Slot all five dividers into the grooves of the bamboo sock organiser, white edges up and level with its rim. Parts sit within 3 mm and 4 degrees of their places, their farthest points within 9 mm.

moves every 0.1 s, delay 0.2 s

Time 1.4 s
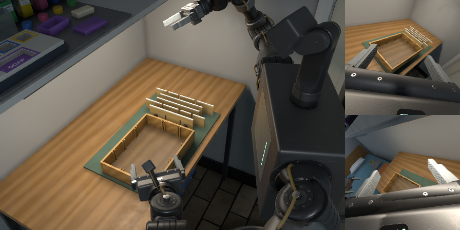C541 R493635531413532462471530591110e592659564 L484673398481530593598495521110e505675275

hold
B495500505
B482500516
B466499530
R506497498 B455498541
R506496497 L506497497 B452498542
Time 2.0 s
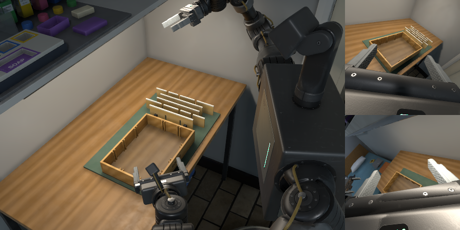C541 R494635524416533457466530589110e592659563 L494674390476530592596495527110e518675271

B458499535
B472499523
R495504503 L495502503 B489500511
R495503502
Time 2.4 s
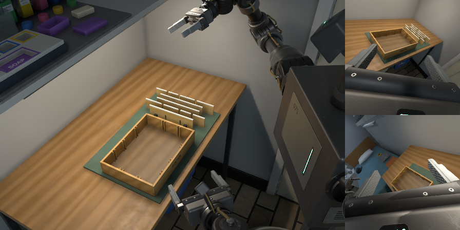C541 R501634513420532450458529586110e592659561 L513673380467530590593496536110e550675262

hold
hold
hold
hold
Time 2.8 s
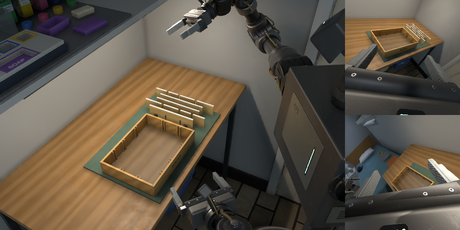C541 R499635514420533449458530586110e592659561 L511674380467530589593495536110e551675263

hold
hold
hold
hold
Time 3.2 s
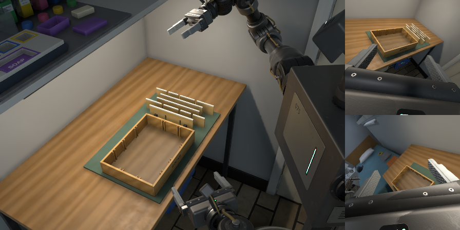C541 R499635514420532449458530586110e592659561 L512673380467530589593495536110e551675262

hold
hold
R499501500
R499503499499500499500
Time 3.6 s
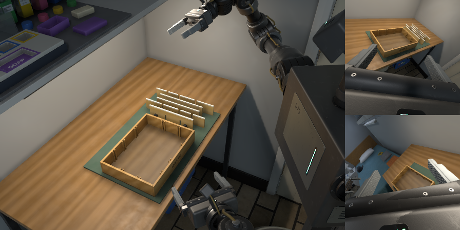C541 R499635514420532449458530586110e592659561 L512673380467530589593495536110e551675262

R498504498499500498500
R497506498499500498500e497500500
R496508498498500497500e495504499
R496510497498501496500e495503499
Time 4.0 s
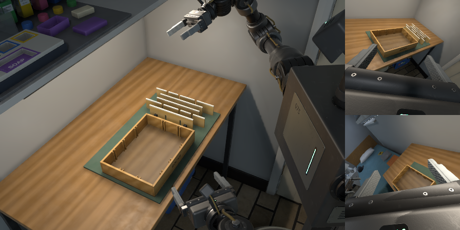C541 R498637513421534449459532585110e591659561 L512673380467530589593495536110e551675262

R495511496498501496500e494502499
R494513495498500495500e493502499
R493514494497500495500e493502499
R493515493497501494500e491504498
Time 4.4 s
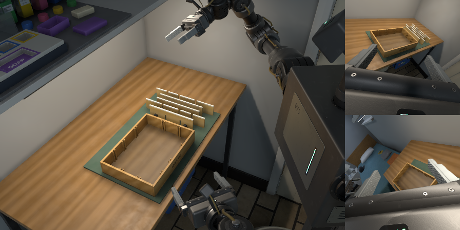C541 R496641511423537448461537584110e589661561 L512673380467530589593495536110e551675263

R493517492497501493500e490504498
R493518491497500493500e490503498
R492520490497500492500e490503498
R492520489498500492500e489501498
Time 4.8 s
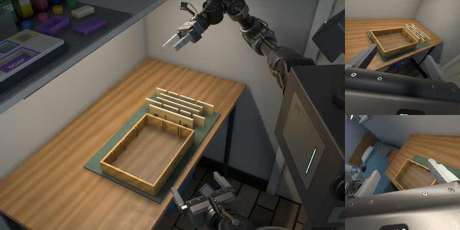C541 R493648508426541447466545583110e585662560 L512673380467530589593495536110e551675262

R493522488498501492500e487503497
R493522487498501491500e487503497
R493522486498500491500e486500497
R493523486499500491500e486499497
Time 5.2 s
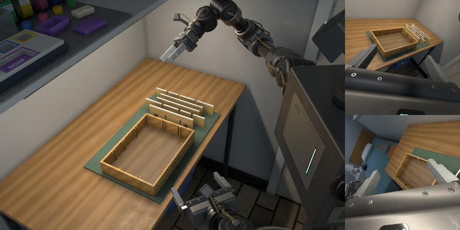C541 R489659503432549446473553581110e580663559 L512673380467530589593495536110e551675262

R494524485500501490500e484499496
R495524485500501490500e484497496
R495524485501501490500e484496496
R496524486502501490500e484494496
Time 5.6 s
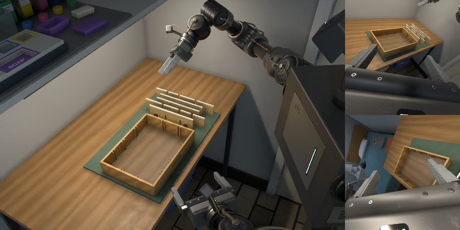C541 R486669496439558446482557581110e573663558 L512673380467530589593495536110e551675262

R497523487502501490500e485493496
R498524489503502490500e486493496
R499524491504502491500e486492496
R500523492505502491500e486489496
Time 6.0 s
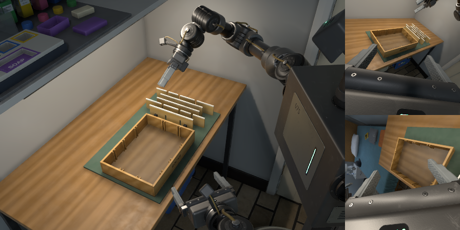C541 R485679491447568449492556583110e567660556 L512673380467530589593495536110e551675263

R501522495505503491500e487489496
R501522497506504491500e488488496
R502522500507504491500e489487496
R502520503507504492500e489486496
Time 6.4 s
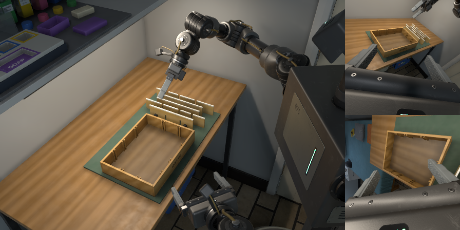C541 R485688489454577456502551586110e561656555 L512673380467530589593495536110e551675262

R503519506508504493500e491485497
R504517509508505493500e492484497
R504516512508506493500e493485497
R505515514508506494500e494484497 Le501499499
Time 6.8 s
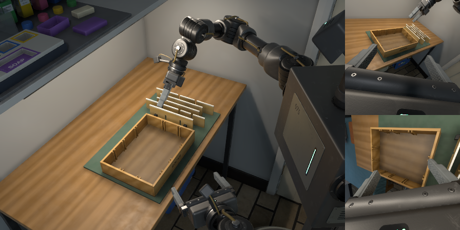C541 R486696492461587469514539591110e557649553 L512673380467530589593495536110e551676262

R505514516509506495500e496484498
R505511518509506495500e497484499
R505510520508506496500e498484497
R506508521508507496500e499485498
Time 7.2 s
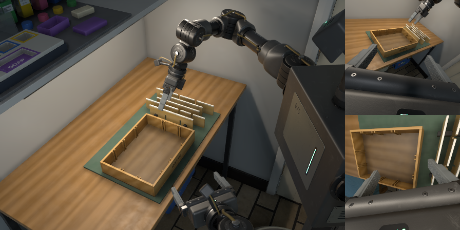C541 R488702498466592481524528593110e555642552 L512673380467530589593495536110e551675262

R506507521508507497500e500487499
R506506521507506497500e500487498
R506504521507506497500e501487499
R506503520507506498500e501488499
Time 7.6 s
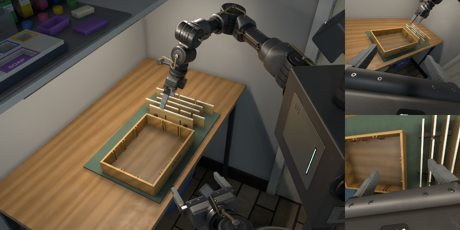C541 R491705508470595496535515592110e555637552 L512673380467530589593495536110e551675262

R506503520506506498500e502488499
R506502519505505498500e503488499
R505501517505505499500e502491499
R505500515505505499500e501492499
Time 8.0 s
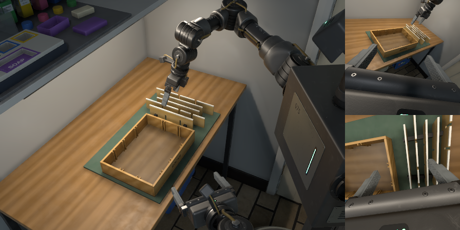C541 R494706516473596506543506590110e556632551 L512673380467530589593495536110e551675262

R505500513504504499500e502494500
R504500511503503499500e502495500
R503500508502502499500e501497500
R502500506e502496500
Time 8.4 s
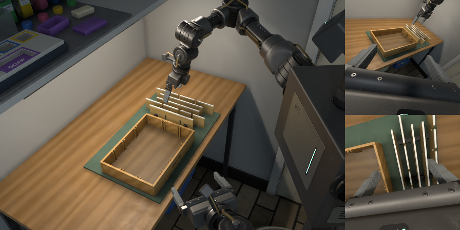C541 R496706522475596513548501588110e557629551 L512673380467530589593495536110e551675262

R501500503501501500500e501498500
hold
hold
R500500500
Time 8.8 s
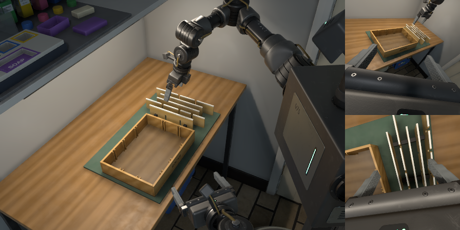C541 R496706523475596514549500587110e557628551 L512673380467530589593495536110e551675262

hold
R500501500500500500460
R500506500500500500460
R500511500500500500460
R501516500500500500460
R500517500500500500460
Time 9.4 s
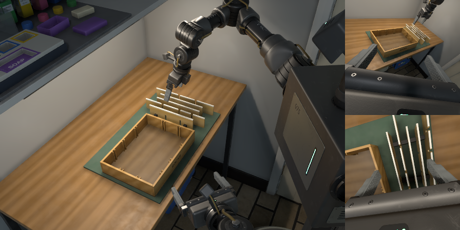C541 R496709523475596514549500587085e557629551 L512673380467530589593495536110e551675262

R500517500500500500460
R500516500500500500460
R500514499500500500465
R501512499
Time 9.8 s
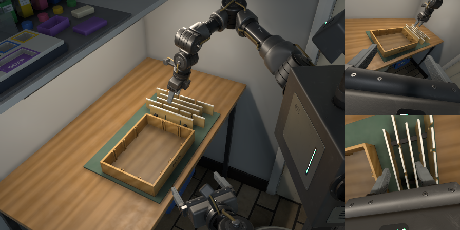C541 R496716523475596514549500587037e556632551 L512673380467530589593495536110e551675262

hold
R501502500
R500500500
hold
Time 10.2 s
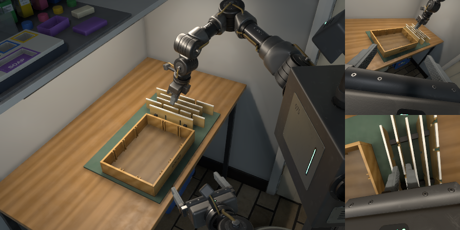C541 R496719523475596514549500587017e555634551 L512673380467530589593495536110e551675262

R500501500
R500508500
R499517500
R499525500
R499528500
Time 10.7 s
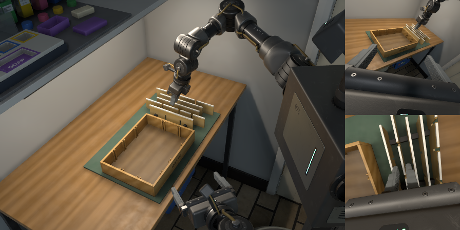C541 R496721523475596514549500587017e554635551 L512673380467530589593495536110e551675262

R500524500
R500517500
R500509500
R501503500
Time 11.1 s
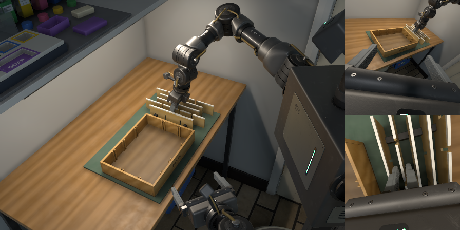C541 R495732523476596514549500587017e552639550 L512673380467530589593495536110e551675262

hold
R500500500500500501483
hold
hold
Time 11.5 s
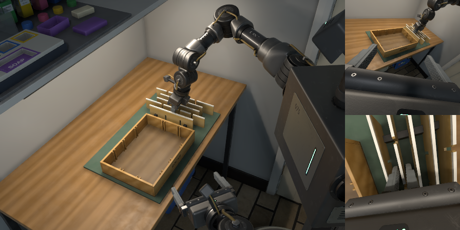C541 R496734523475596514549500587017e552640550 L512673380467530589593495536110e551675262

hold
hold
hold
hold
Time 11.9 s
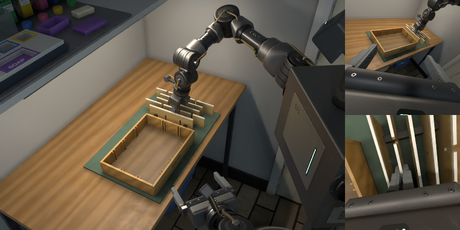C541 R496734523475596514549500587004e552640551 L512673380467530589593495536110e551675262

hold
R500487500
R500473500
R500462499
R500458498500501500500
R497459493500505499500
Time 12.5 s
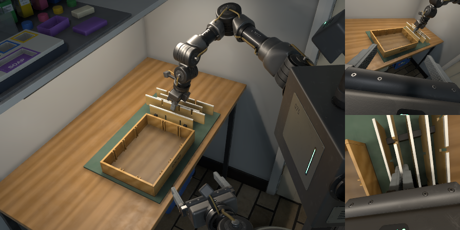C541 R496724523474596514549500587004e554637551 L512673380467530589593495536110e551675262

R493465486500511499500e484476487
R489478480500516500500e473472477
R488491477501519500500e468478474
R488498477501519500500e466483470
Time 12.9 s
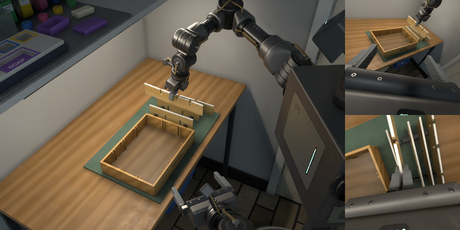C541 R493710518477596517561501579004e549627547 L512673380467530589593495536110e551675262

R489500477500519500500e468481467
R489500477500519500500e470483466
R489500476500520501500e472487466
R488500476501520501500e473488464
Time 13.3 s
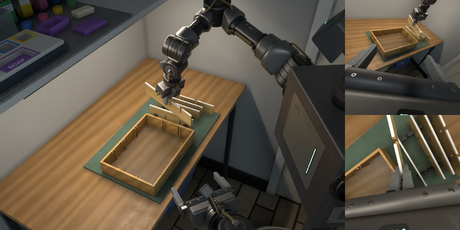C541 R488710508483596524581500559004e535620533 L512673380467530589593495536110e551675262

R489500477501519500500e476489464
R489499476500519500500e478493465
R489500476500519500500e480494465
R489500477500519500500e481493463
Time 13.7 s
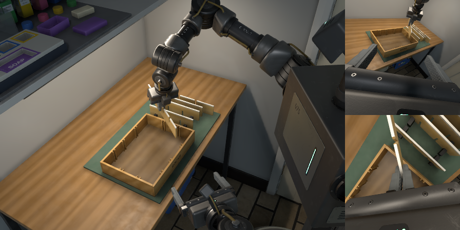C541 R482710497491595529595500530004e524616518 L512673380467530589593495536110e551675262

R489499476500520500500e483496464
R489499475500520501500
R490500476501519500500
R489500476501519500500e487500464
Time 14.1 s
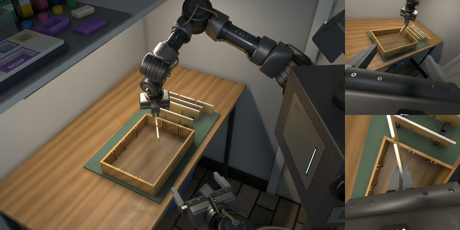C541 R477710487499595531600500501004e516614504 L512673380467530589593495536110e551675262

R489500476500520500500e488499462
R489499475500520500500
R490500475500519500500e490507466
R490503477501518500500e492506464
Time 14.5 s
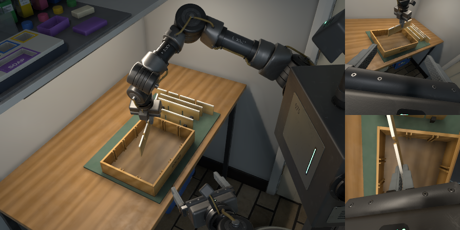C541 R472710478508595531597500475004e510616489 L512673380467530589593495536110e551675262

R490506479501517500500
R493511484500512500500
R497514492500506500500
R499510498
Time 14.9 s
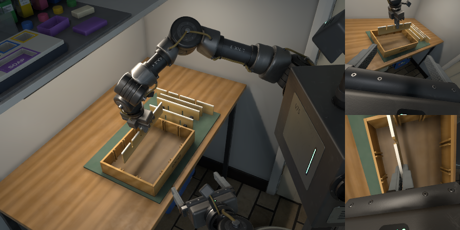C541 R468712469515595529588500453004e506620476 L512673380467530589593495536110e551675262

hold
hold
R500499500500501500500
hold
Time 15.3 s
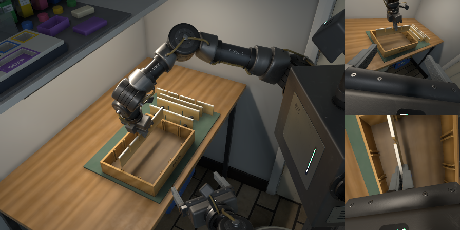C541 R468715468516595528588500452004e506622475 L512673380467530589593495536110e551675262

R500500500500500500500
R500501500
R500505501
R500510501
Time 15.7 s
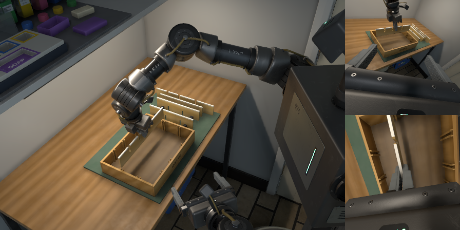C541 R468715468516595528587500451004e506623475 L512673380467530589593495536110e551675262

R499510500
R499508499
R499506498
R500507499
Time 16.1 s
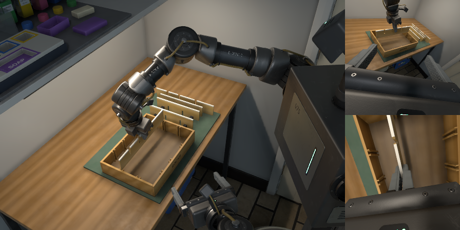C541 R468719468516595528587500452004e505625475 L512673380467530589593495536110e551675262

R500509500499500501500
R501513501498500501500
R500516501
R500518501
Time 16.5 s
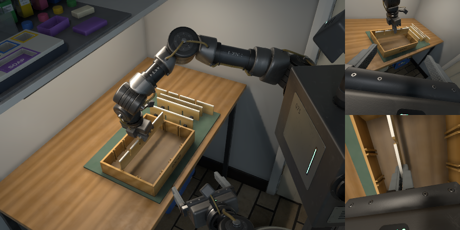C541 R468722468514596526587500451004e505627478 L512673380467530589593495536110e551675262

R500519500
R500519500
R500518500
R500516500
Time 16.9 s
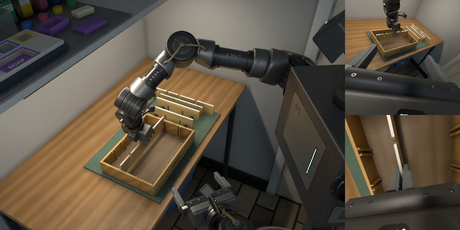C541 R468729468514596525587500451004e504632478 L512673380467530589593495536110e551675262

R500513500
R499510500
hold
hold
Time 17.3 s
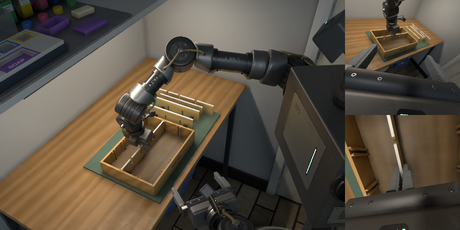C541 R468732468514596526587500451004e503635477 L512673380467530589593496536110e551675262

hold
R500507500499500500513
hold
hold
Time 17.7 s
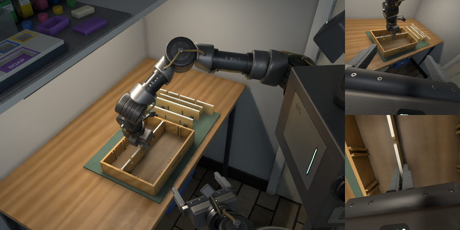C541 R468732468514596526587500451004e503635477 L512673380467530589593495536110e551675262

hold
R499499501
R500486500e502487500
R501474500
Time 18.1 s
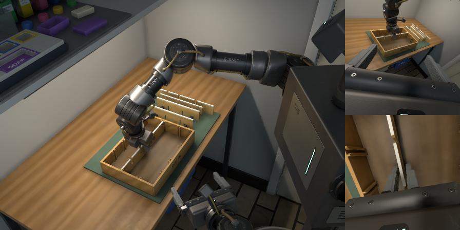C541 R468734469514596525587500451017e503636478 L512673380467530589593495536110e551675262

R501463501500499500500
R503460506500497500500
R507466515501492500500
R513476525501486499500
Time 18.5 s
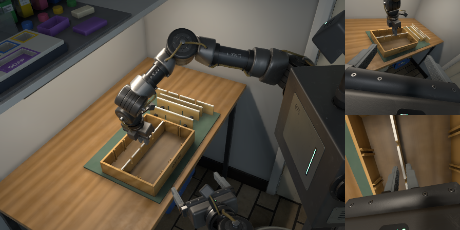C541 R468720469513596525588500453017e506625480 L512673380467530589593495536110e551675262

R515488531501482499500
R515496533500481500500
R516500533500481500500e513487532
R516500533501481500500e514489531
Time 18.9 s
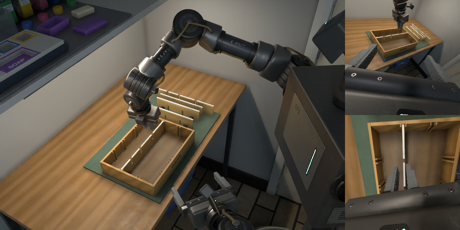C541 R474714481507596529597500475017e511616493 L512673380467530590593495536110e551675262

R516500532501481500500e515497537
R516500532501481500500e517502541
R516501533501481500500
R516501533501482500500
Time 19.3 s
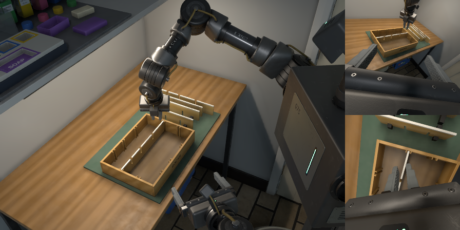C541 R481714494498595531600500504017e518614509 L512673380467530590593495536110e551675262

R516500532501482500500e523505539
R515499531501481500500e526509541
R515500532501481500500e529507540
R515500532501481500500e532507539
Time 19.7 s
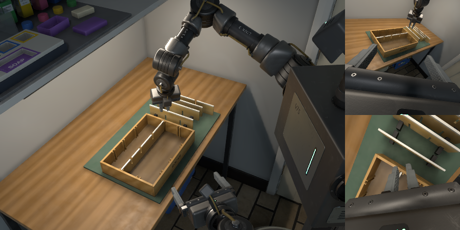C541 R489714510489595530594500534017e529616525 L512673380467530590593495536110e551675262

R516500532501481500500e536514541
R516500531501481500500e539519541
R516500532500481500500e542519537
R516500532500481500500e546520535
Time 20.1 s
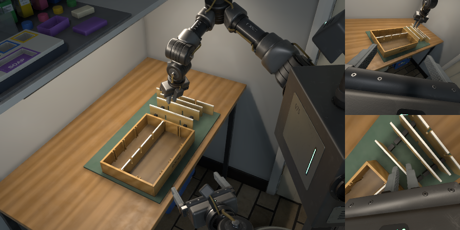C541 R495714521482594527583500556017e544621542 L512673380467530590593495536110e551675262

R516501531501481501500e548528533
R516501530501481501500e550532530
R516503529501482500500e547534524
R513505526501484500500e541534518
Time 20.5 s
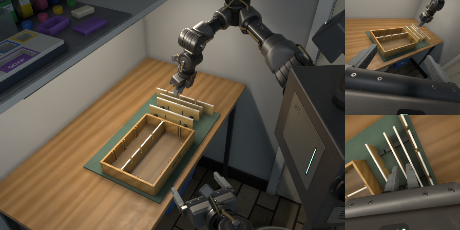C541 R503715536473594520561500579017e565632555 L512673380467530590593495536110e551675262

R510509519501489500500
R505511511500494500500
R501507504500497500500
hold
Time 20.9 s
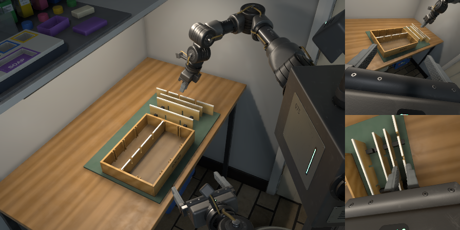C541 R507718543471594516549500587017e578643560 L512673380467530589593495536110e551675262

hold
hold
R501510499
R501521499
R501527499
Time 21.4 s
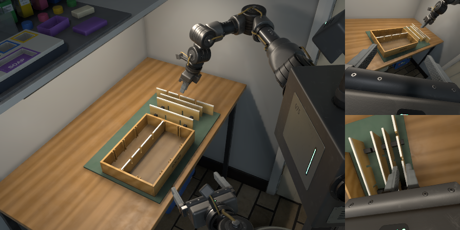C541 R507719543470594517549500587017e579644560 L512673380467530589593495536110e551675262

R501527500500500501500e499510500 Le500500501
R501524500
R501518500
R499509499
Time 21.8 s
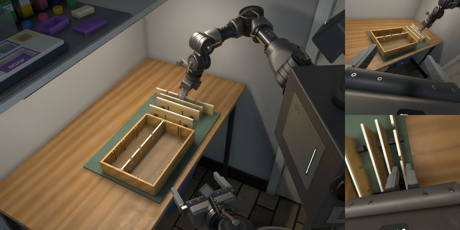C541 R508731543470594517549500587017e578647560 L512673380467530589593495536110e551675262

hold
R501500500
R501499500500500500483
hold
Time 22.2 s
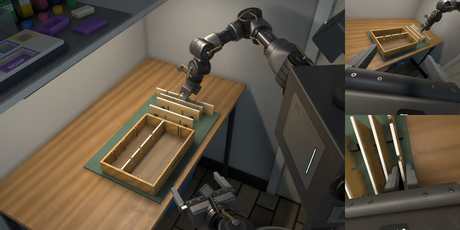C541 R507734542470594517549500587017e577647560 L512673380467530589593495536110e551675262

R500500500
hold
hold
hold
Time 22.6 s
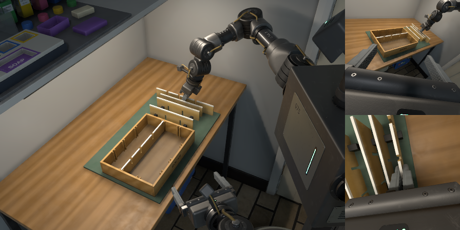C541 R508733542470594517549500587004e577647560 L512673380467530589593495536110e551675262

R500487500
R500473500
R500462499
R500458498500499500500
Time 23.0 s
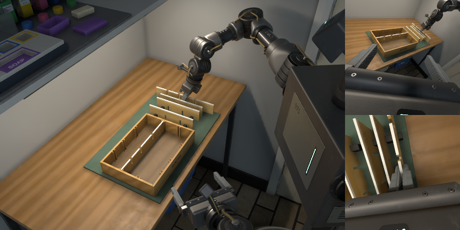C541 R508728542470594516549500587004e579646560 L512673380467530589593495536110e551675262

R497459490501495500500
R493465479501490500500
R490478469500484500500
R489491464500481500500
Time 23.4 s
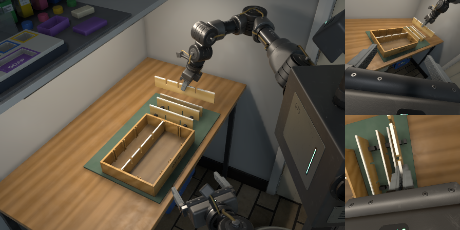C541 R506710536468594514540500592004e578643560 L512673380467530589593495536110e551675262

R490498463500480500500
R490500462500480500500
R490500463500481501500e482490493
R489500462499480501500
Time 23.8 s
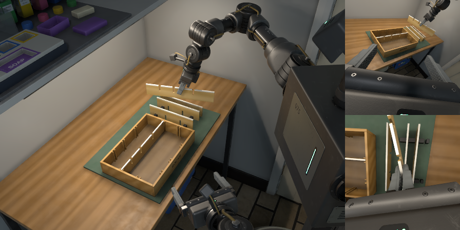C541 R501709523465594506515499599004e570640558 L512673380467530589593495536110e551675263

R490499462499480500500
R490500462500480500500
R490500462500480501500
R490500462499480501500
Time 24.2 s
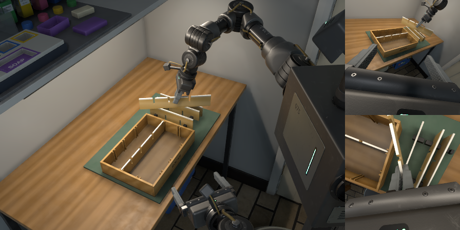C541 R496709507465593496486499599004e561636554 L512673380467530589593495536110e551675263

R491499463499481500500
R491499462499481500500e477491486
R491499463500480501500
R490499463500480501500
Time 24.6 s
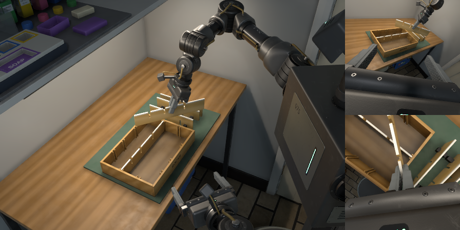C541 R492710491467593485458500591004e551633549 L512673380467530589593495536110e551675262

R491500462499480500500
R491500462499481500500
R492500463499481501500
R492500464499481501500e478495479
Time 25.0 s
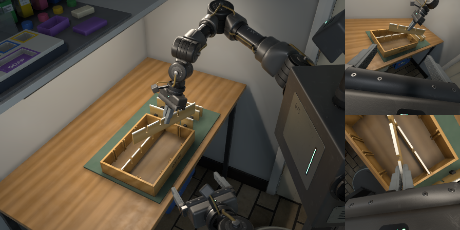C541 R487710473474593475431500572004e540632541 L512673380467530589593495536110e551675263

R492502465499481500500
R493506468500483500500
R495511478500488500500
R497514489500494501500
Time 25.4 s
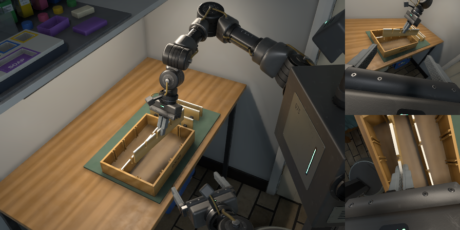C541 R483712459481593468414500552004e530631532 L512673380467530589593495536110e551675263

R499510497
R500503500
hold
hold
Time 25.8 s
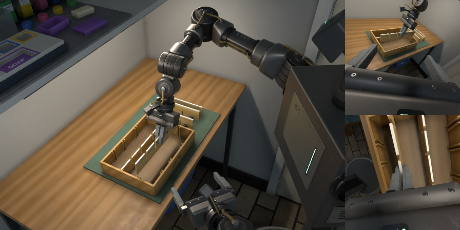C541 R483715457481593467413500549004e527633530 L512673380467530589593495536110e551675262

R501505500499499500500
R502509501
R502510503
R502507503
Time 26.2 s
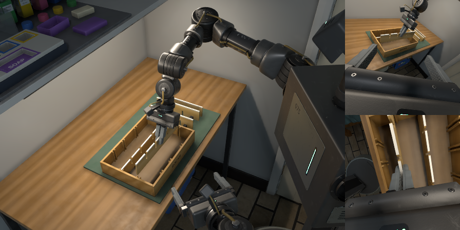C541 R483717457481592467413500548004e527634530 L512673380467530589593495536110e551675262

R501506502
R501507500501500499500
R500509499501500499500
R499512499502500499500
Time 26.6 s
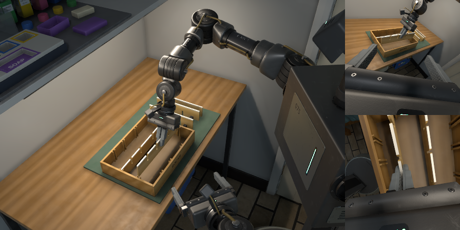C541 R483720458483593468412500548004e527636530 L512673380467530589593495536110e551675262

R500515500
R500517500
R500519500
R500519500
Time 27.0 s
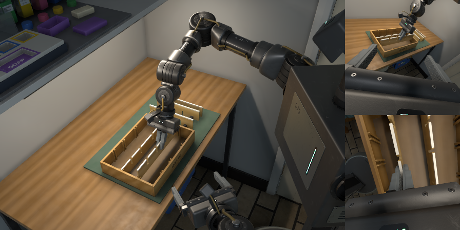C541 R483725458483594470413500549004e525638528 L512673380467530589593495536110e551675263

R501518500
R500516500
R500513500
R500509500
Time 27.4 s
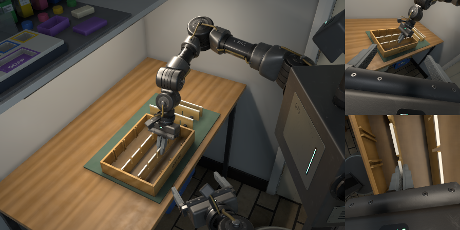C541 R483731458483594470413500548004e524642528 L512673380467530589593495536110e551675262

R501507500
hold
hold
R501507500500500499513
hold
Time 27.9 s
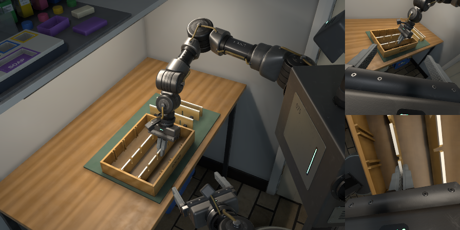C541 R483732458483594470413500549004e524643528 L512673380467530589593495536110e551675262

hold
hold
hold
hold
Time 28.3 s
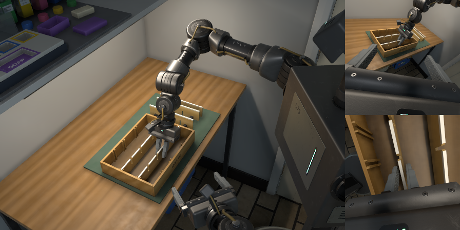C541 R483734458484594470413500548017e523644527 L512673380467530589593495536110e551675262

R500492500e500492499
R500481500
R500469501500501500500
R500460502500502500500
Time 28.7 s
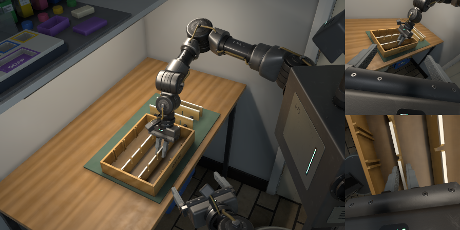C541 R483731458484594470413500548017e524641527 L512673380467530589593495536110e551675262

R501461507500506500500
R501471515500512500500
R500483522500516500500
R500493525500518500500
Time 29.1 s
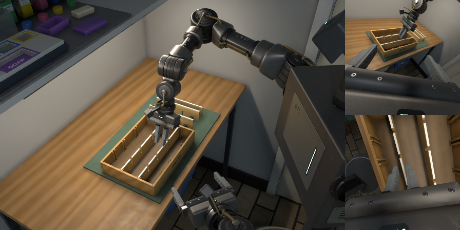C541 R484715461480594471418500557017e528633531 L512673380467530590593495536110e551675262

R501499525500519500500
R501501525500519499500e511498510
R501501524500519499500
R501500524501519500500
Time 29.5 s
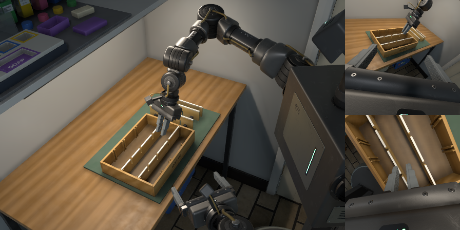C541 R484714473473594478439501579017e534632537 L512673380467530589593495536110e551675262

R502500525501519500500
R502501525500518500500
R502501525500519500500
R502500525500519500500
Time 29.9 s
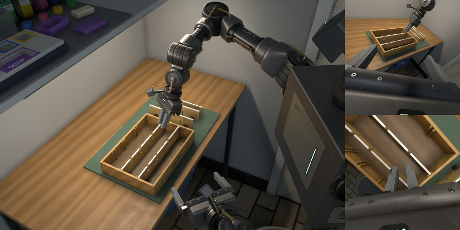C541 R485714482469594486459500591017e539633541 L512673380467530589593495536110e551675262

R502500525501519500500
R502500525501519500500
R502500525500518500500
R502501525500518500500
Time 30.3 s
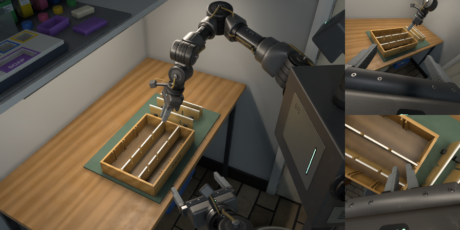C541 R486714494466594496490500599017e543633544 L512673380467530589593495536110e551675262

R502501525500519500500e506496503
R502500525501519500500e505496503
R502499524501518500500
R503500524500518499500
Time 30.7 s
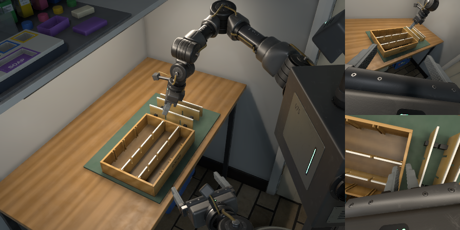C541 R488714505466594506517500598017e546633546 L512673380467530589593495536110e551675262

R503501524500519500500
R503501524500518500500
R502503519500514500500
R502505513500510500500
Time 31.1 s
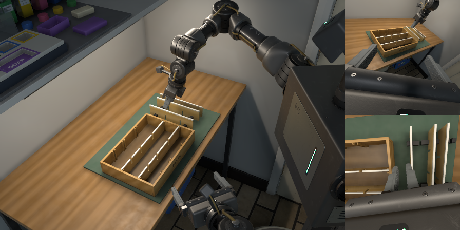C541 R489715515469594514542500591017e549634548 L512673380467530589593495536110e551675262

R501505507501506500500
hold
hold
hold
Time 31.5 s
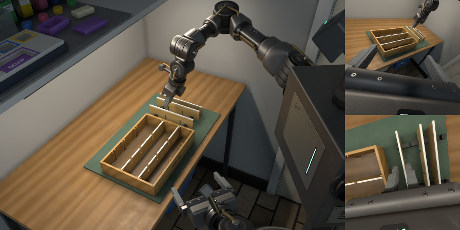C541 R489716517470594517549500587017e549635548 L512673380467530589593495536110e551675262

R503511498
R506523497
R506531497499499499500
R505532498e497510499
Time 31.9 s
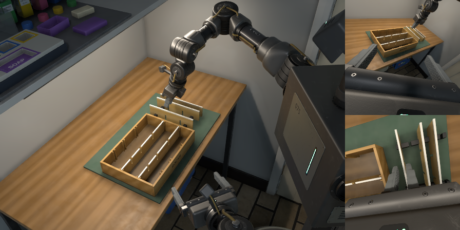C541 R490721517470594517549500587017e548637548 L512673380467530589593495536110e551675262

R503527498500500500500e497509499
R502520498e497510499
R502511499e499507500
R501504500e500501500
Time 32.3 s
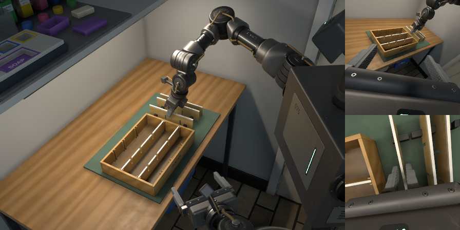C541 R492733516471594516549500587017e546641547 L512673380467530589593495536110e551675262

hold
R500499500500500500483
hold
R500500500
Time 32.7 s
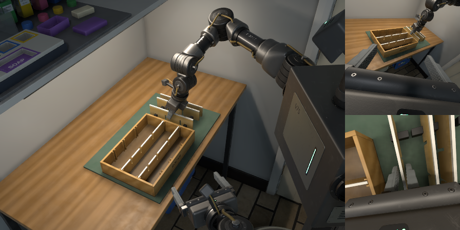C541 R492733516471594516549500587017e546642547 L512673380467530589593495536110e551675262

hold
hold
hold
R500488500
R500475500
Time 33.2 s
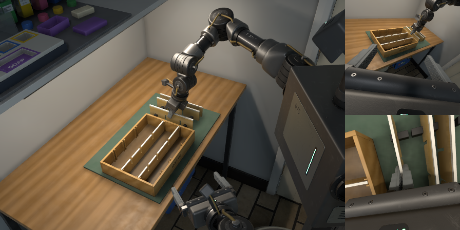C541 R492733516471594517549500587004e546642547 L512673380467530589593495536110e551675262

R500465500
R500460498
R496461489500500500500e496477494
R492466478e485470484
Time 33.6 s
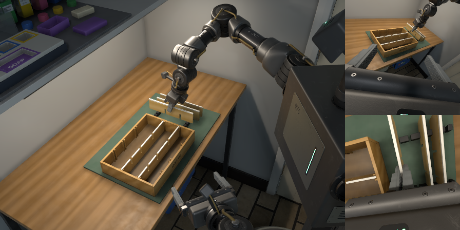C541 R492720515471594516549500587004e548636548 L512673380467530589593495536110e551675262

R487477466501500501500e473470473
R483488457e465471463
R482495452501500501500e461477457
R481498451e463484456
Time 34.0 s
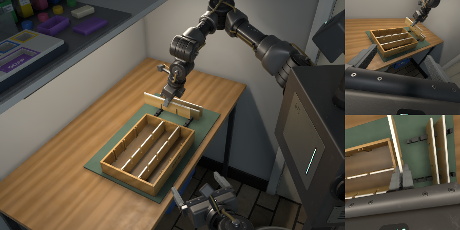C541 R487710503470594517549500587004e538624538 L512673380467530589593495536110e551676262

R482500451500500501500
R482500451500500502500
R482500451
R482500451501500501500
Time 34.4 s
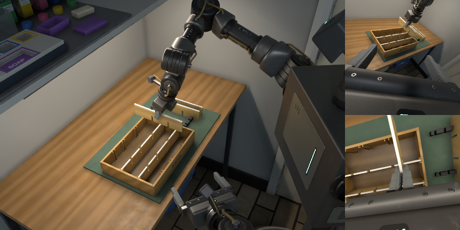C541 R478709482468593518549500587004e522619519 L512673380467530589593495536110e551675263

R483503454501500501500
R485507459e482503458
R490512472500500501500e488505471
R495513486
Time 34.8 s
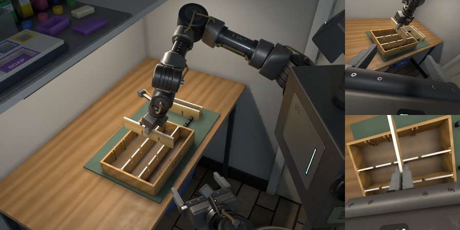C541 R470711463467593519549499587004e512620499 L512673380467530589593495536110e551675263

R498509495
hold
hold
hold
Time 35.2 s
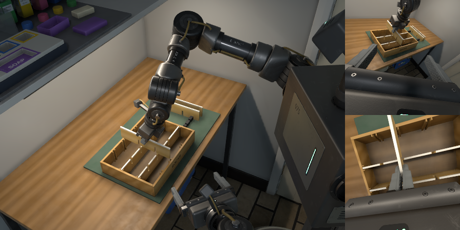C541 R469715459467592519549500587004e510622495 L512673380467530589593495536110e551675262

hold
hold
R501505501
R501510501500499501500
R502510500
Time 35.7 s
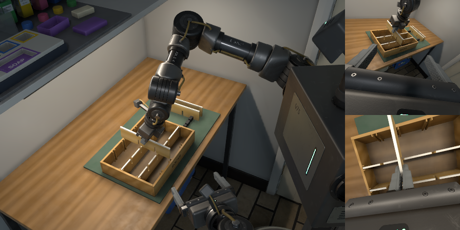C541 R469716459466592519549500587004e510622495 L512673380467530589593495536110e551675262

R502507499499500500500
R502506499
R501507500499500499500
R499509500499500497500
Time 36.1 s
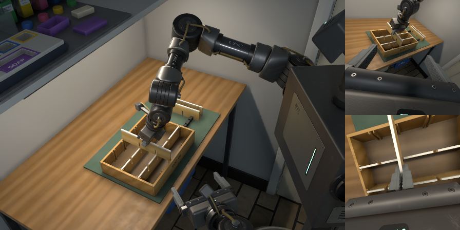C541 R469719459466592518549501587004e509625496 L512673380467530589593495536110e551675262

R499512501499500496500
R499515501499500498500
R500517501
R500518500
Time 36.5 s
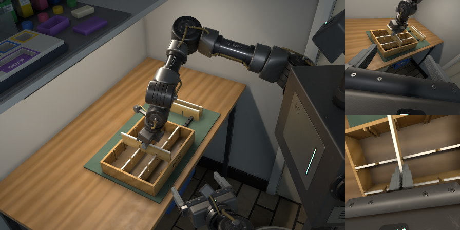C541 R469723459471594516549500587004e509628496 L512673380467530589593495536110e551675262

R500519500
R500518500
R500516500
R500512500
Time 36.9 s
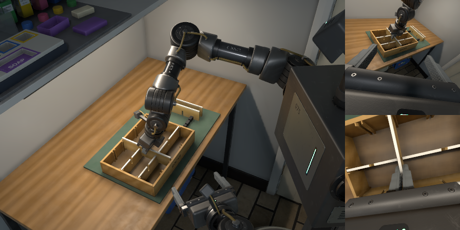C541 R469730459470594516549500587004e508633496 L512673380467530589593495536110e551675262

R500509500
R500507500
hold
hold
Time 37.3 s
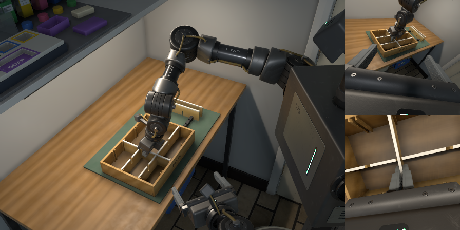C541 R469732459470594516549500587004e507635496 L512673380467530589593496536110e551675263

R500507501500500500513
hold
hold
R499501500
R501496500
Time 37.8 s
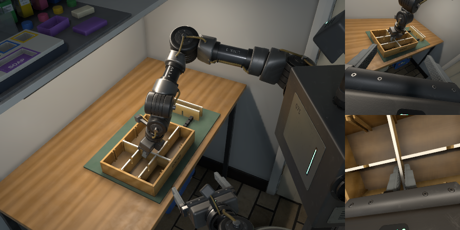C541 R469734459471594516549500587017e507636496 L512673380467530589593495536110e551675262

R501485500
R500474501e504479502
R501464504
R504460510
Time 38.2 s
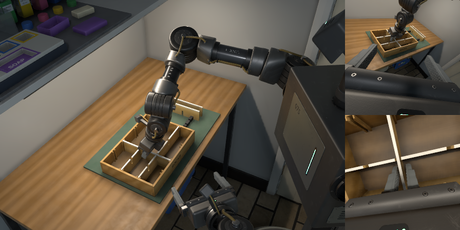C541 R469730459470594516549500587017e508632496 L512673380467530589593495536110e551675262

R510467523
R514477537
R517490547
R518497551e526497548
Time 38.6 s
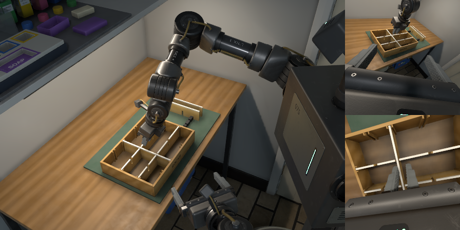C541 R473715468470594516549501587017e514623506 L512673380467530590593495536110e551675262

R519500551e528500546
R519500550e531503545
R520501551
R520501552
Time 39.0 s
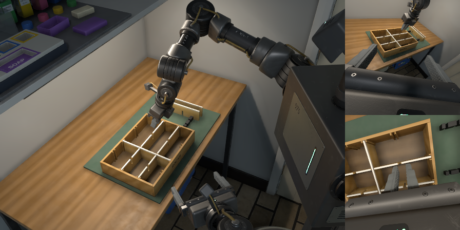C541 R480714487470594516549501587017e527623526 L512673380467530589593495536110e551675262

R519500551
R519500551
R519500551
R519501551e546515531
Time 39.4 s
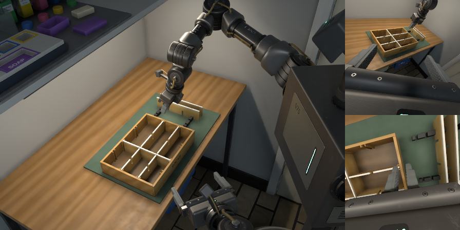C541 R490714511470594516549501587017e545628544 L512673380467530589593495536110e551675262

R519501550
R517502547
R514504536501500500500
R509505523
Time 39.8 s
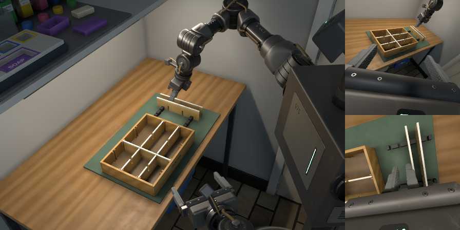C541 R498714529470594516549501587017e565635556 L512673380467530590593495536110e551675262

R503504510
hold
hold
hold
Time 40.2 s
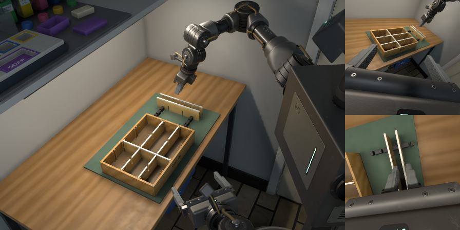C541 R501716538470594516548500587017e571639558 L512673380467530589593495536110e551675262

R503511498
R506523496
R506530496
R504531497e497511500
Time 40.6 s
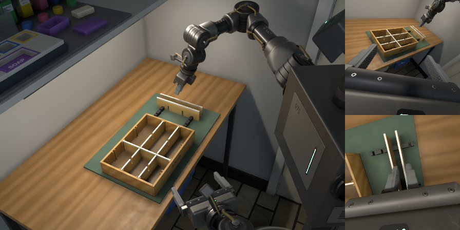C541 R502719537470594517549500587017e570640558 L512673380467530589593495536110e551675262

R503527498e497512500
R503521499e498511501
R501511500
hold
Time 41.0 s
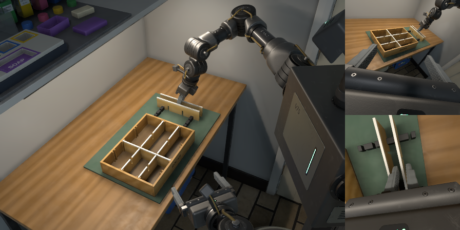C541 R503731536471594517549500587017e569645558 L512673380467530589593495536110e551675262

hold
R500500499500500500483
hold
hold
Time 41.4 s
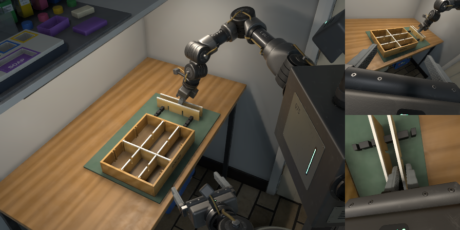C541 R504733536470594517549500587017e569645558 L512673380467530589593495536110e551675263

hold
hold
hold
R500487500
R500474500
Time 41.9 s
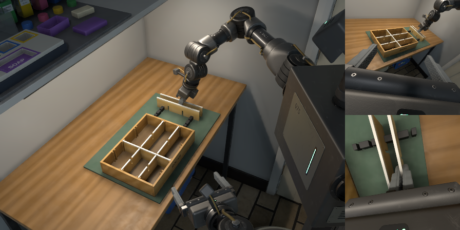C541 R504733536470594517549500587004e569645558 L512673380467530589593495536110e551675262

R501464500
R500460498
R496461489
R491466477
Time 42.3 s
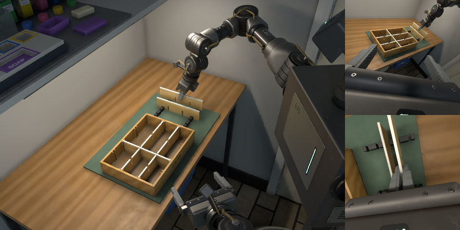C541 R504718535470594516549500587004e572642559 L512673380467530589593495536110e551675262

R486478464501500500500e465474484
R483488455501500501500e457469477
R481495451e454470472
R481499450500500501500e453476467
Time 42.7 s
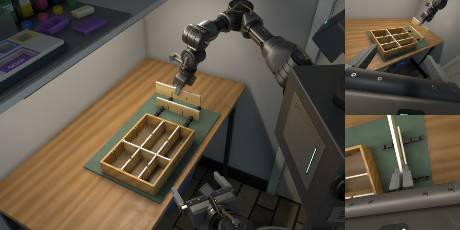C541 R497709519469593518549500587004e558632553 L512673380467530589593495536110e551675262

R481500450e454476462
R482500451500500501500e456478458
R482499450500500502500e459482456
R482501450
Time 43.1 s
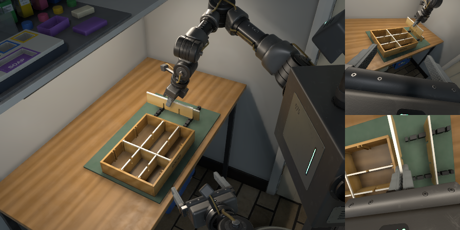C541 R489709501468593518549500587004e538622537 L512673380467530589593495536110e551675263

R482503453501500501500
R484507458
R489511471500499501500
R495513484
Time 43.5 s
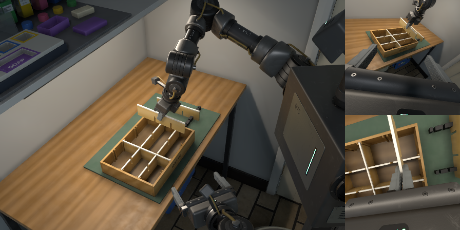C541 R481711482467592520549499587004e522619518 L512673380467530589593495536110e551675263

R499509494
R499503499
hold
hold
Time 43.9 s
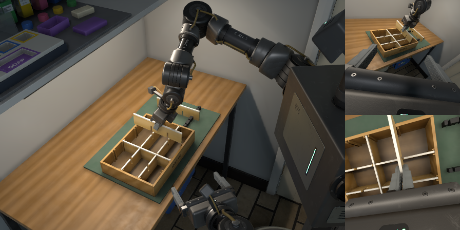C541 R480715478466592519549500587004e519622514 L512673380467530589593495536110e551675263

R500505500
R501510500
R501510500500501501500
R502507499
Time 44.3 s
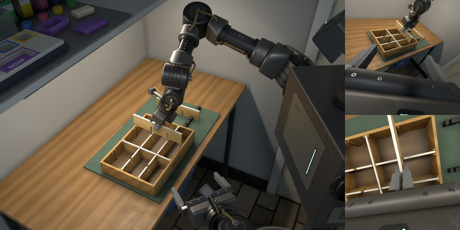C541 R480717477466592519549500587004e518623514 L512673380467530589593495536110e551675262

R502506499500500499500
R501507500
R500509500499500498500
R499512501498500497500
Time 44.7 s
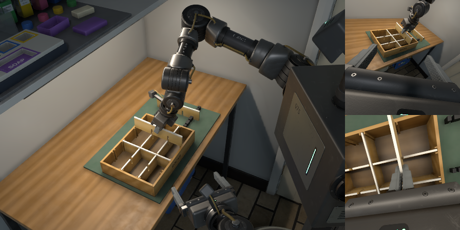C541 R480720477467593519549500587004e517625514 L512673380467530589593495536110e551675262

R499515501498500497500
R500517500
R500518500
R500519500e496510496
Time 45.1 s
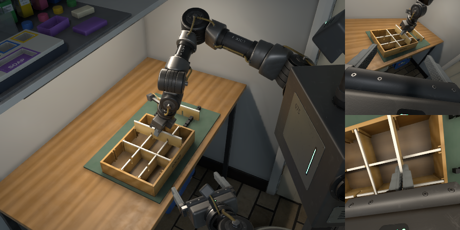C541 R480725477470594517549500587004e517629515 L512673380467530589593495536110e551675262

R500518500
R500515500
R500512500
R500509500
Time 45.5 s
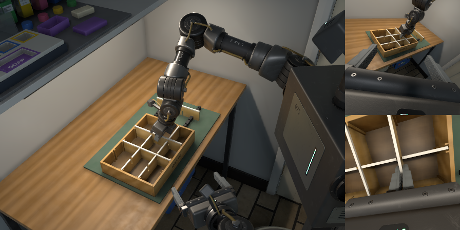C541 R480731477470594517549500587004e516633514 L512673380467530589593495536110e551675262

R501506500
hold
hold
R500506500500500500513
hold
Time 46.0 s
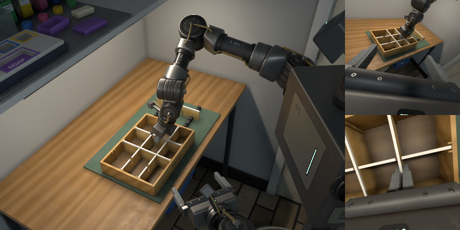C541 R480732477470594517549500587004e516634514 L512673380467530589593495536110e551676263

hold
hold
R500500500
hold
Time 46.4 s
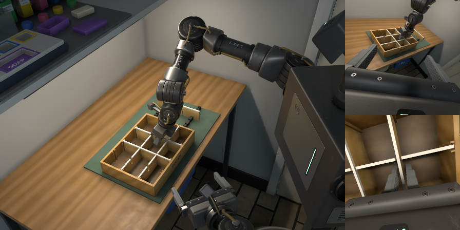C541 R479734477471594517549500587017e515635514 L511673380467530589593495536110e551676262

R501493500
R500482500
R500470501
R502461504
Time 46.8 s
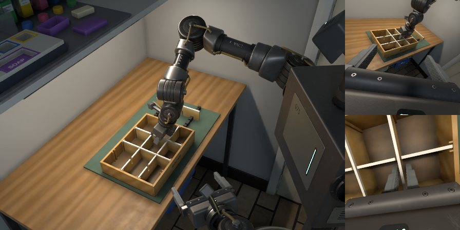C541 R480731477470594516549500587017e516633514 L512673380467530589593495536110e551675262

R505462513499500498500
R510470527498500495500e524481529
R514483539497500493500e530490538
R516493546496500492500e534500542
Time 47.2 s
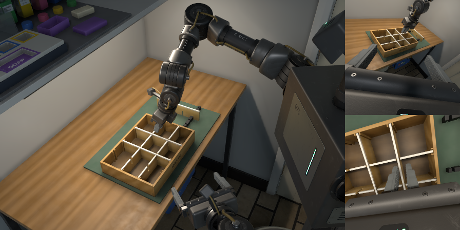C541 R483715485474596515549500587017e523623522 L512673380467530590593495536110e551675262

R518500548495500492500e536506541
R518501549496500491500
R518501548496500491500
R518501548496500492500
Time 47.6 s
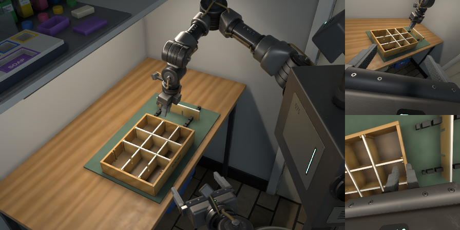C541 R491714505486599508548500587017e538625538 L512673380467530589593495536110e551675262

R518502547496500492500
R517504545496500492500
R514508536497500494500
R508511522499500496500
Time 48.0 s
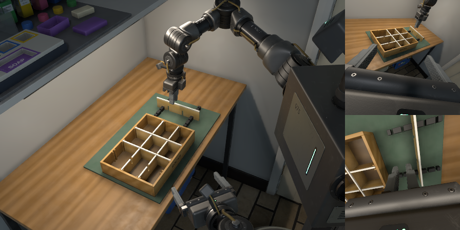C541 R499716524497600501548501587017e552630549 L512673380467530589593495536110e551675262

R504510511
hold
hold
hold
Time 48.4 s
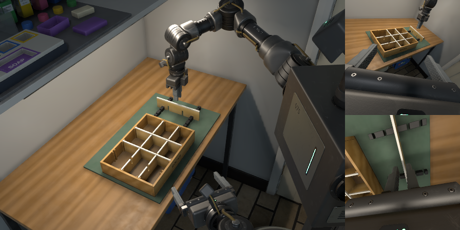C541 R501719529500600500548500588017e554632551 L512673380467530589593495536110e551675262

hold
R500510500500501500500
R499521500
R500527500e493507497
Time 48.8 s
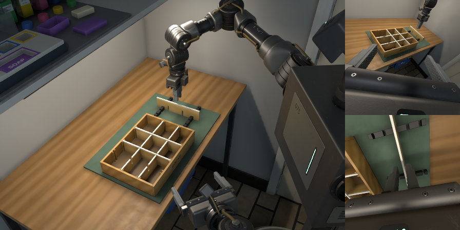C541 R501720529500600500549500587017e554633550 L512673380467530589593495536110e551675262

R500528500
R500523500
R500518500e498514501
R500509500e501511502
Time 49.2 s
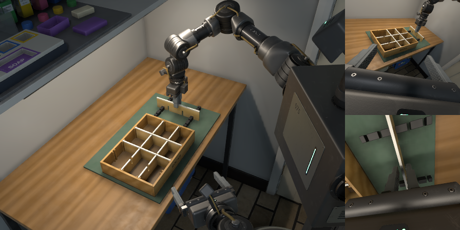C541 R501731529500600500549500587017e551636550 L512673380467530589593495536110e551675262

hold
hold
R500499499500500500483
hold
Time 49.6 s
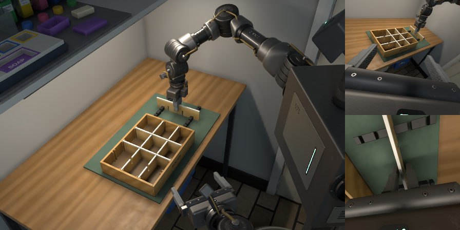C541 R500734529500600500549500587017e551639550 L512673380467530589593495536110e551675262

hold
hold
hold
hold
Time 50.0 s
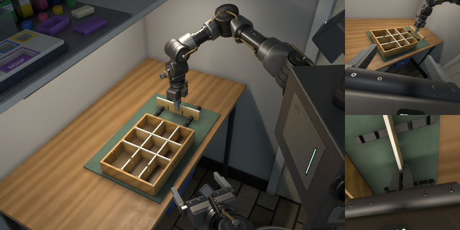C541 R500734529500600500549500587004e551639550 L512673380467530589593495536110e551675262

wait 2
R500487500
R500474500
R500463500
R500459498500499500500
R496459489500495499500e497480495
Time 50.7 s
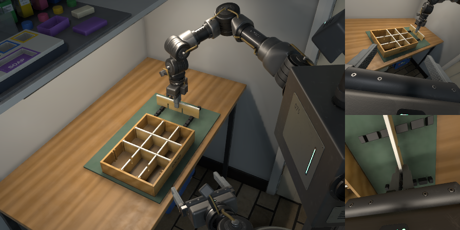C541 R500727529500600500549500587004e553636551 L512673380467530589593495536110e551675262

R491464479500491499500e487474487
R485477467500486500500e479475481
R483490459500482500500e473482477
R482498456500480500500e469488474
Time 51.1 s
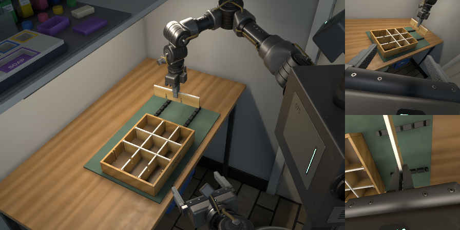C541 R497710521500600500538500593004e549626547 L512673380467530589593495536110e551675263

R482501456499480500500e470490473
R482501456499481500500e470493471
R482500456500481500500
R482499455500481500500
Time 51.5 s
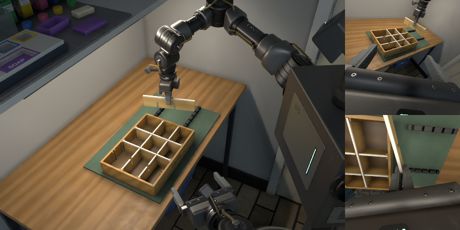C541 R489710502500600500510500600004e536622535 L512673380467530589593495536110e551675263

R482499455500481500500
R481499456500481501500
R482500457499480501500
R482500456499480500500
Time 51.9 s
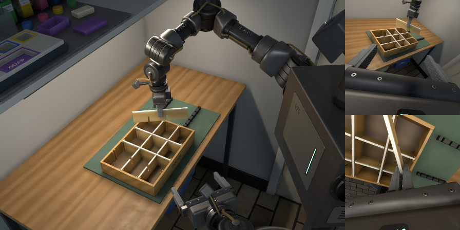C541 R481710486501600501485500599004e524620521 L512673380467530589593495536110e551675263

R482500457500481500500e480495459
R481500456500481500500
R482499456500481500500
R482500456500481501500
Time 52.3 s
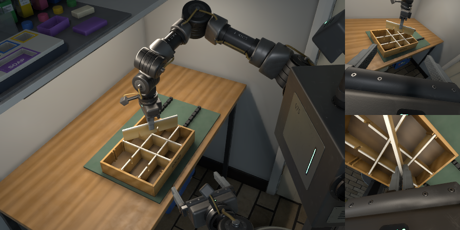C541 R473710468500600500457500590004e514619504 L512673380467530589593495536110e551675263

R483502458500482501500
R486508465500484500500
R489513475500486500500
R494511487499480500500
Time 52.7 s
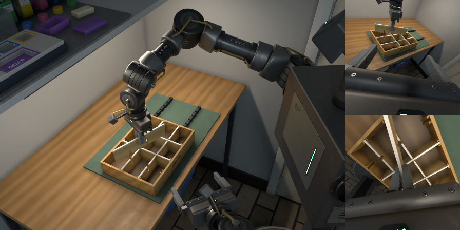C541 R465710449500600500434500575004e508620485 L512673380467530589593495536110e551675263

R498504496499470501500
R500499501499461501500
R501499501500455500500e501496499
R501500500500452500500e499502500
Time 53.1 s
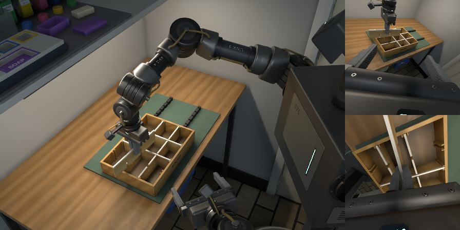C541 R462714445500600500412500547004e507620481 L512673380467530589593495536110e551675262

R500500499500451500500
R500500501500451500500e500500500
R501499501500451500500
R501500500500452500500
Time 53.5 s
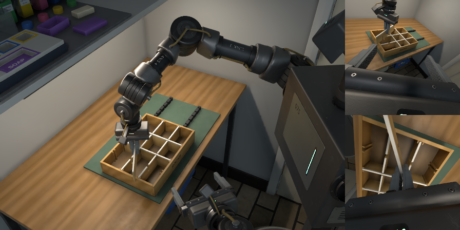C541 R462714445500600500402500479004e507620481 L512673380467530589593495536110e551675262

R500499499500453500500
R500499499500464500500
R500500500500476500500
R500500501500488500500
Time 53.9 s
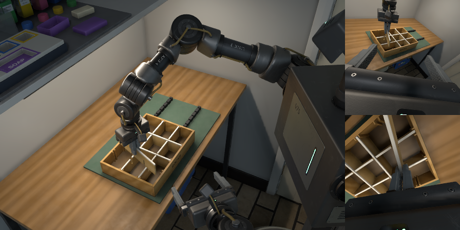C541 R462714444500600500438500422004e508617479 L512673380467530589593495536110e551675262

R500500501500496500500
hold
hold
R500503500499500498500
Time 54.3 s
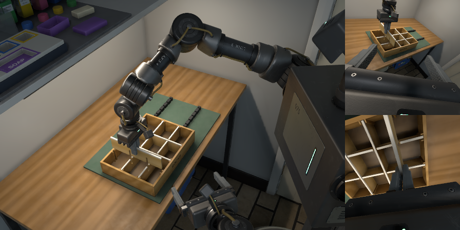C541 R462714445500600500451500413004e508616479 L512673380467530589593495536110e551675262

R499506500498499495500
R499508500498499496500
R500508500
R500507501
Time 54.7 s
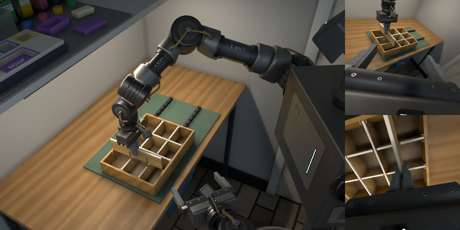C541 R462717445505600498452500412004e507619478 L512673380467530589593495536110e551675262

R499506501
R498506501
R499507500501500501500
R500510500501500503500
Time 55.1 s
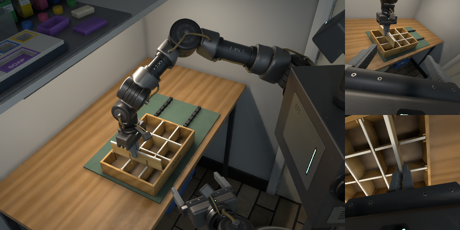C541 R462719445504600498451500413004e507620478 L512673380467530589593495536110e551675262

R501512500501500504500
R501515500
R501518500500500500500
R500520500
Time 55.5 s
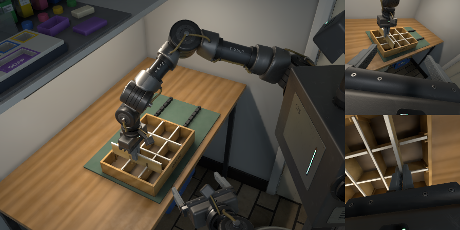C541 R462724445499600500451500413004e506622478 L512673380467530589593495536110e551675262

R500520500
R500518500
R500516500
R500513500
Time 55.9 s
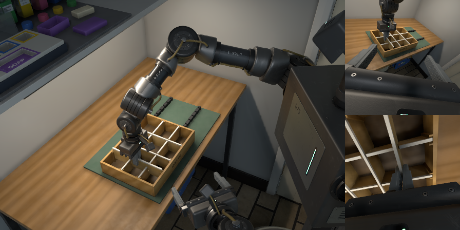C541 R462730445500600500451500413004e505627478 L512673380467530589593495536110e551675262

R500510500
hold
hold
hold
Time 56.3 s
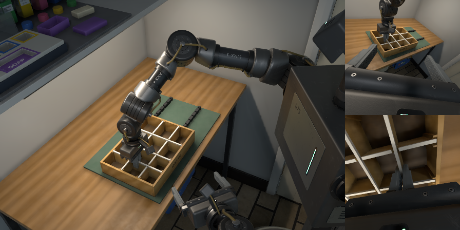C541 R462732445500600500451500413004e504629477 L512673380467530589593495536110e551675262

R500506500500500500513
hold
hold
hold
R501497501
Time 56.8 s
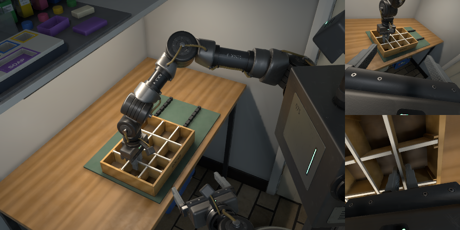C541 R462734445500600500451500413017e504630477 L512673380467530589593495536110e551675262

R501487500
R500476500500500500540
R501465500500500500540
R504459500500501500540
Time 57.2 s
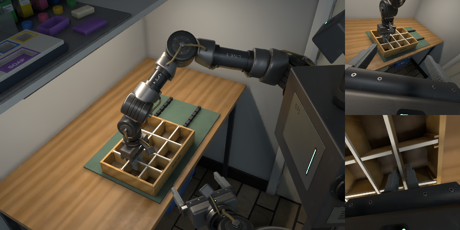C541 R462731445500600500451500413017e505626478 L512673380467530589593495536110e551675262

R514458499500505500540
R525462498501509500533
R536469498501513500500
R543476497500516499500e513477520
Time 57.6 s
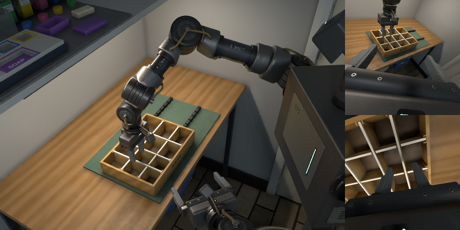C541 R468712444499600500445500416066e510614482 L512673380467530590593495536110e551675262

R542481498500516499500e512481518
R538485498500514499500e510486515
R527490498500510500500
R517493499500506499500
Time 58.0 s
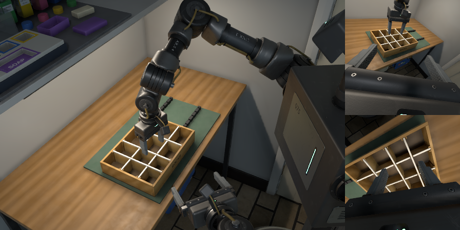C541 R483704443499600500430500428070e515606490 L512673380467530590593495536110e551675262

R508497500500503499500
hold
hold
hold
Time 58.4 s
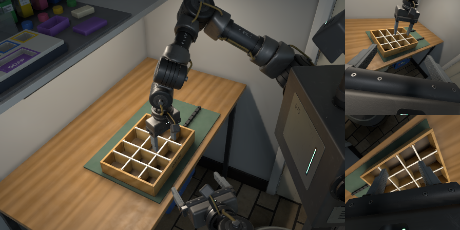C541 R489701442500600500424500434070e516604491 L512673380467530589593495536110e551675262

hold
hold
hold
hold
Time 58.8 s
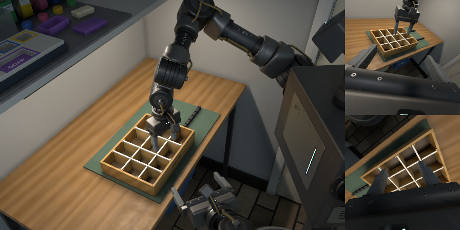C541 R489701442500600500424500434070e516604491 L512673380467530589593495536110e551675262

hold
hold
hold
hold
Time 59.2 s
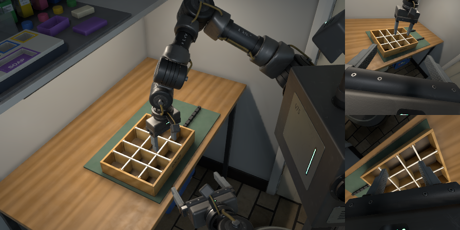C541 R489701442500600500424500434070e516604491 L512673380467530589593495536110e551675262

done
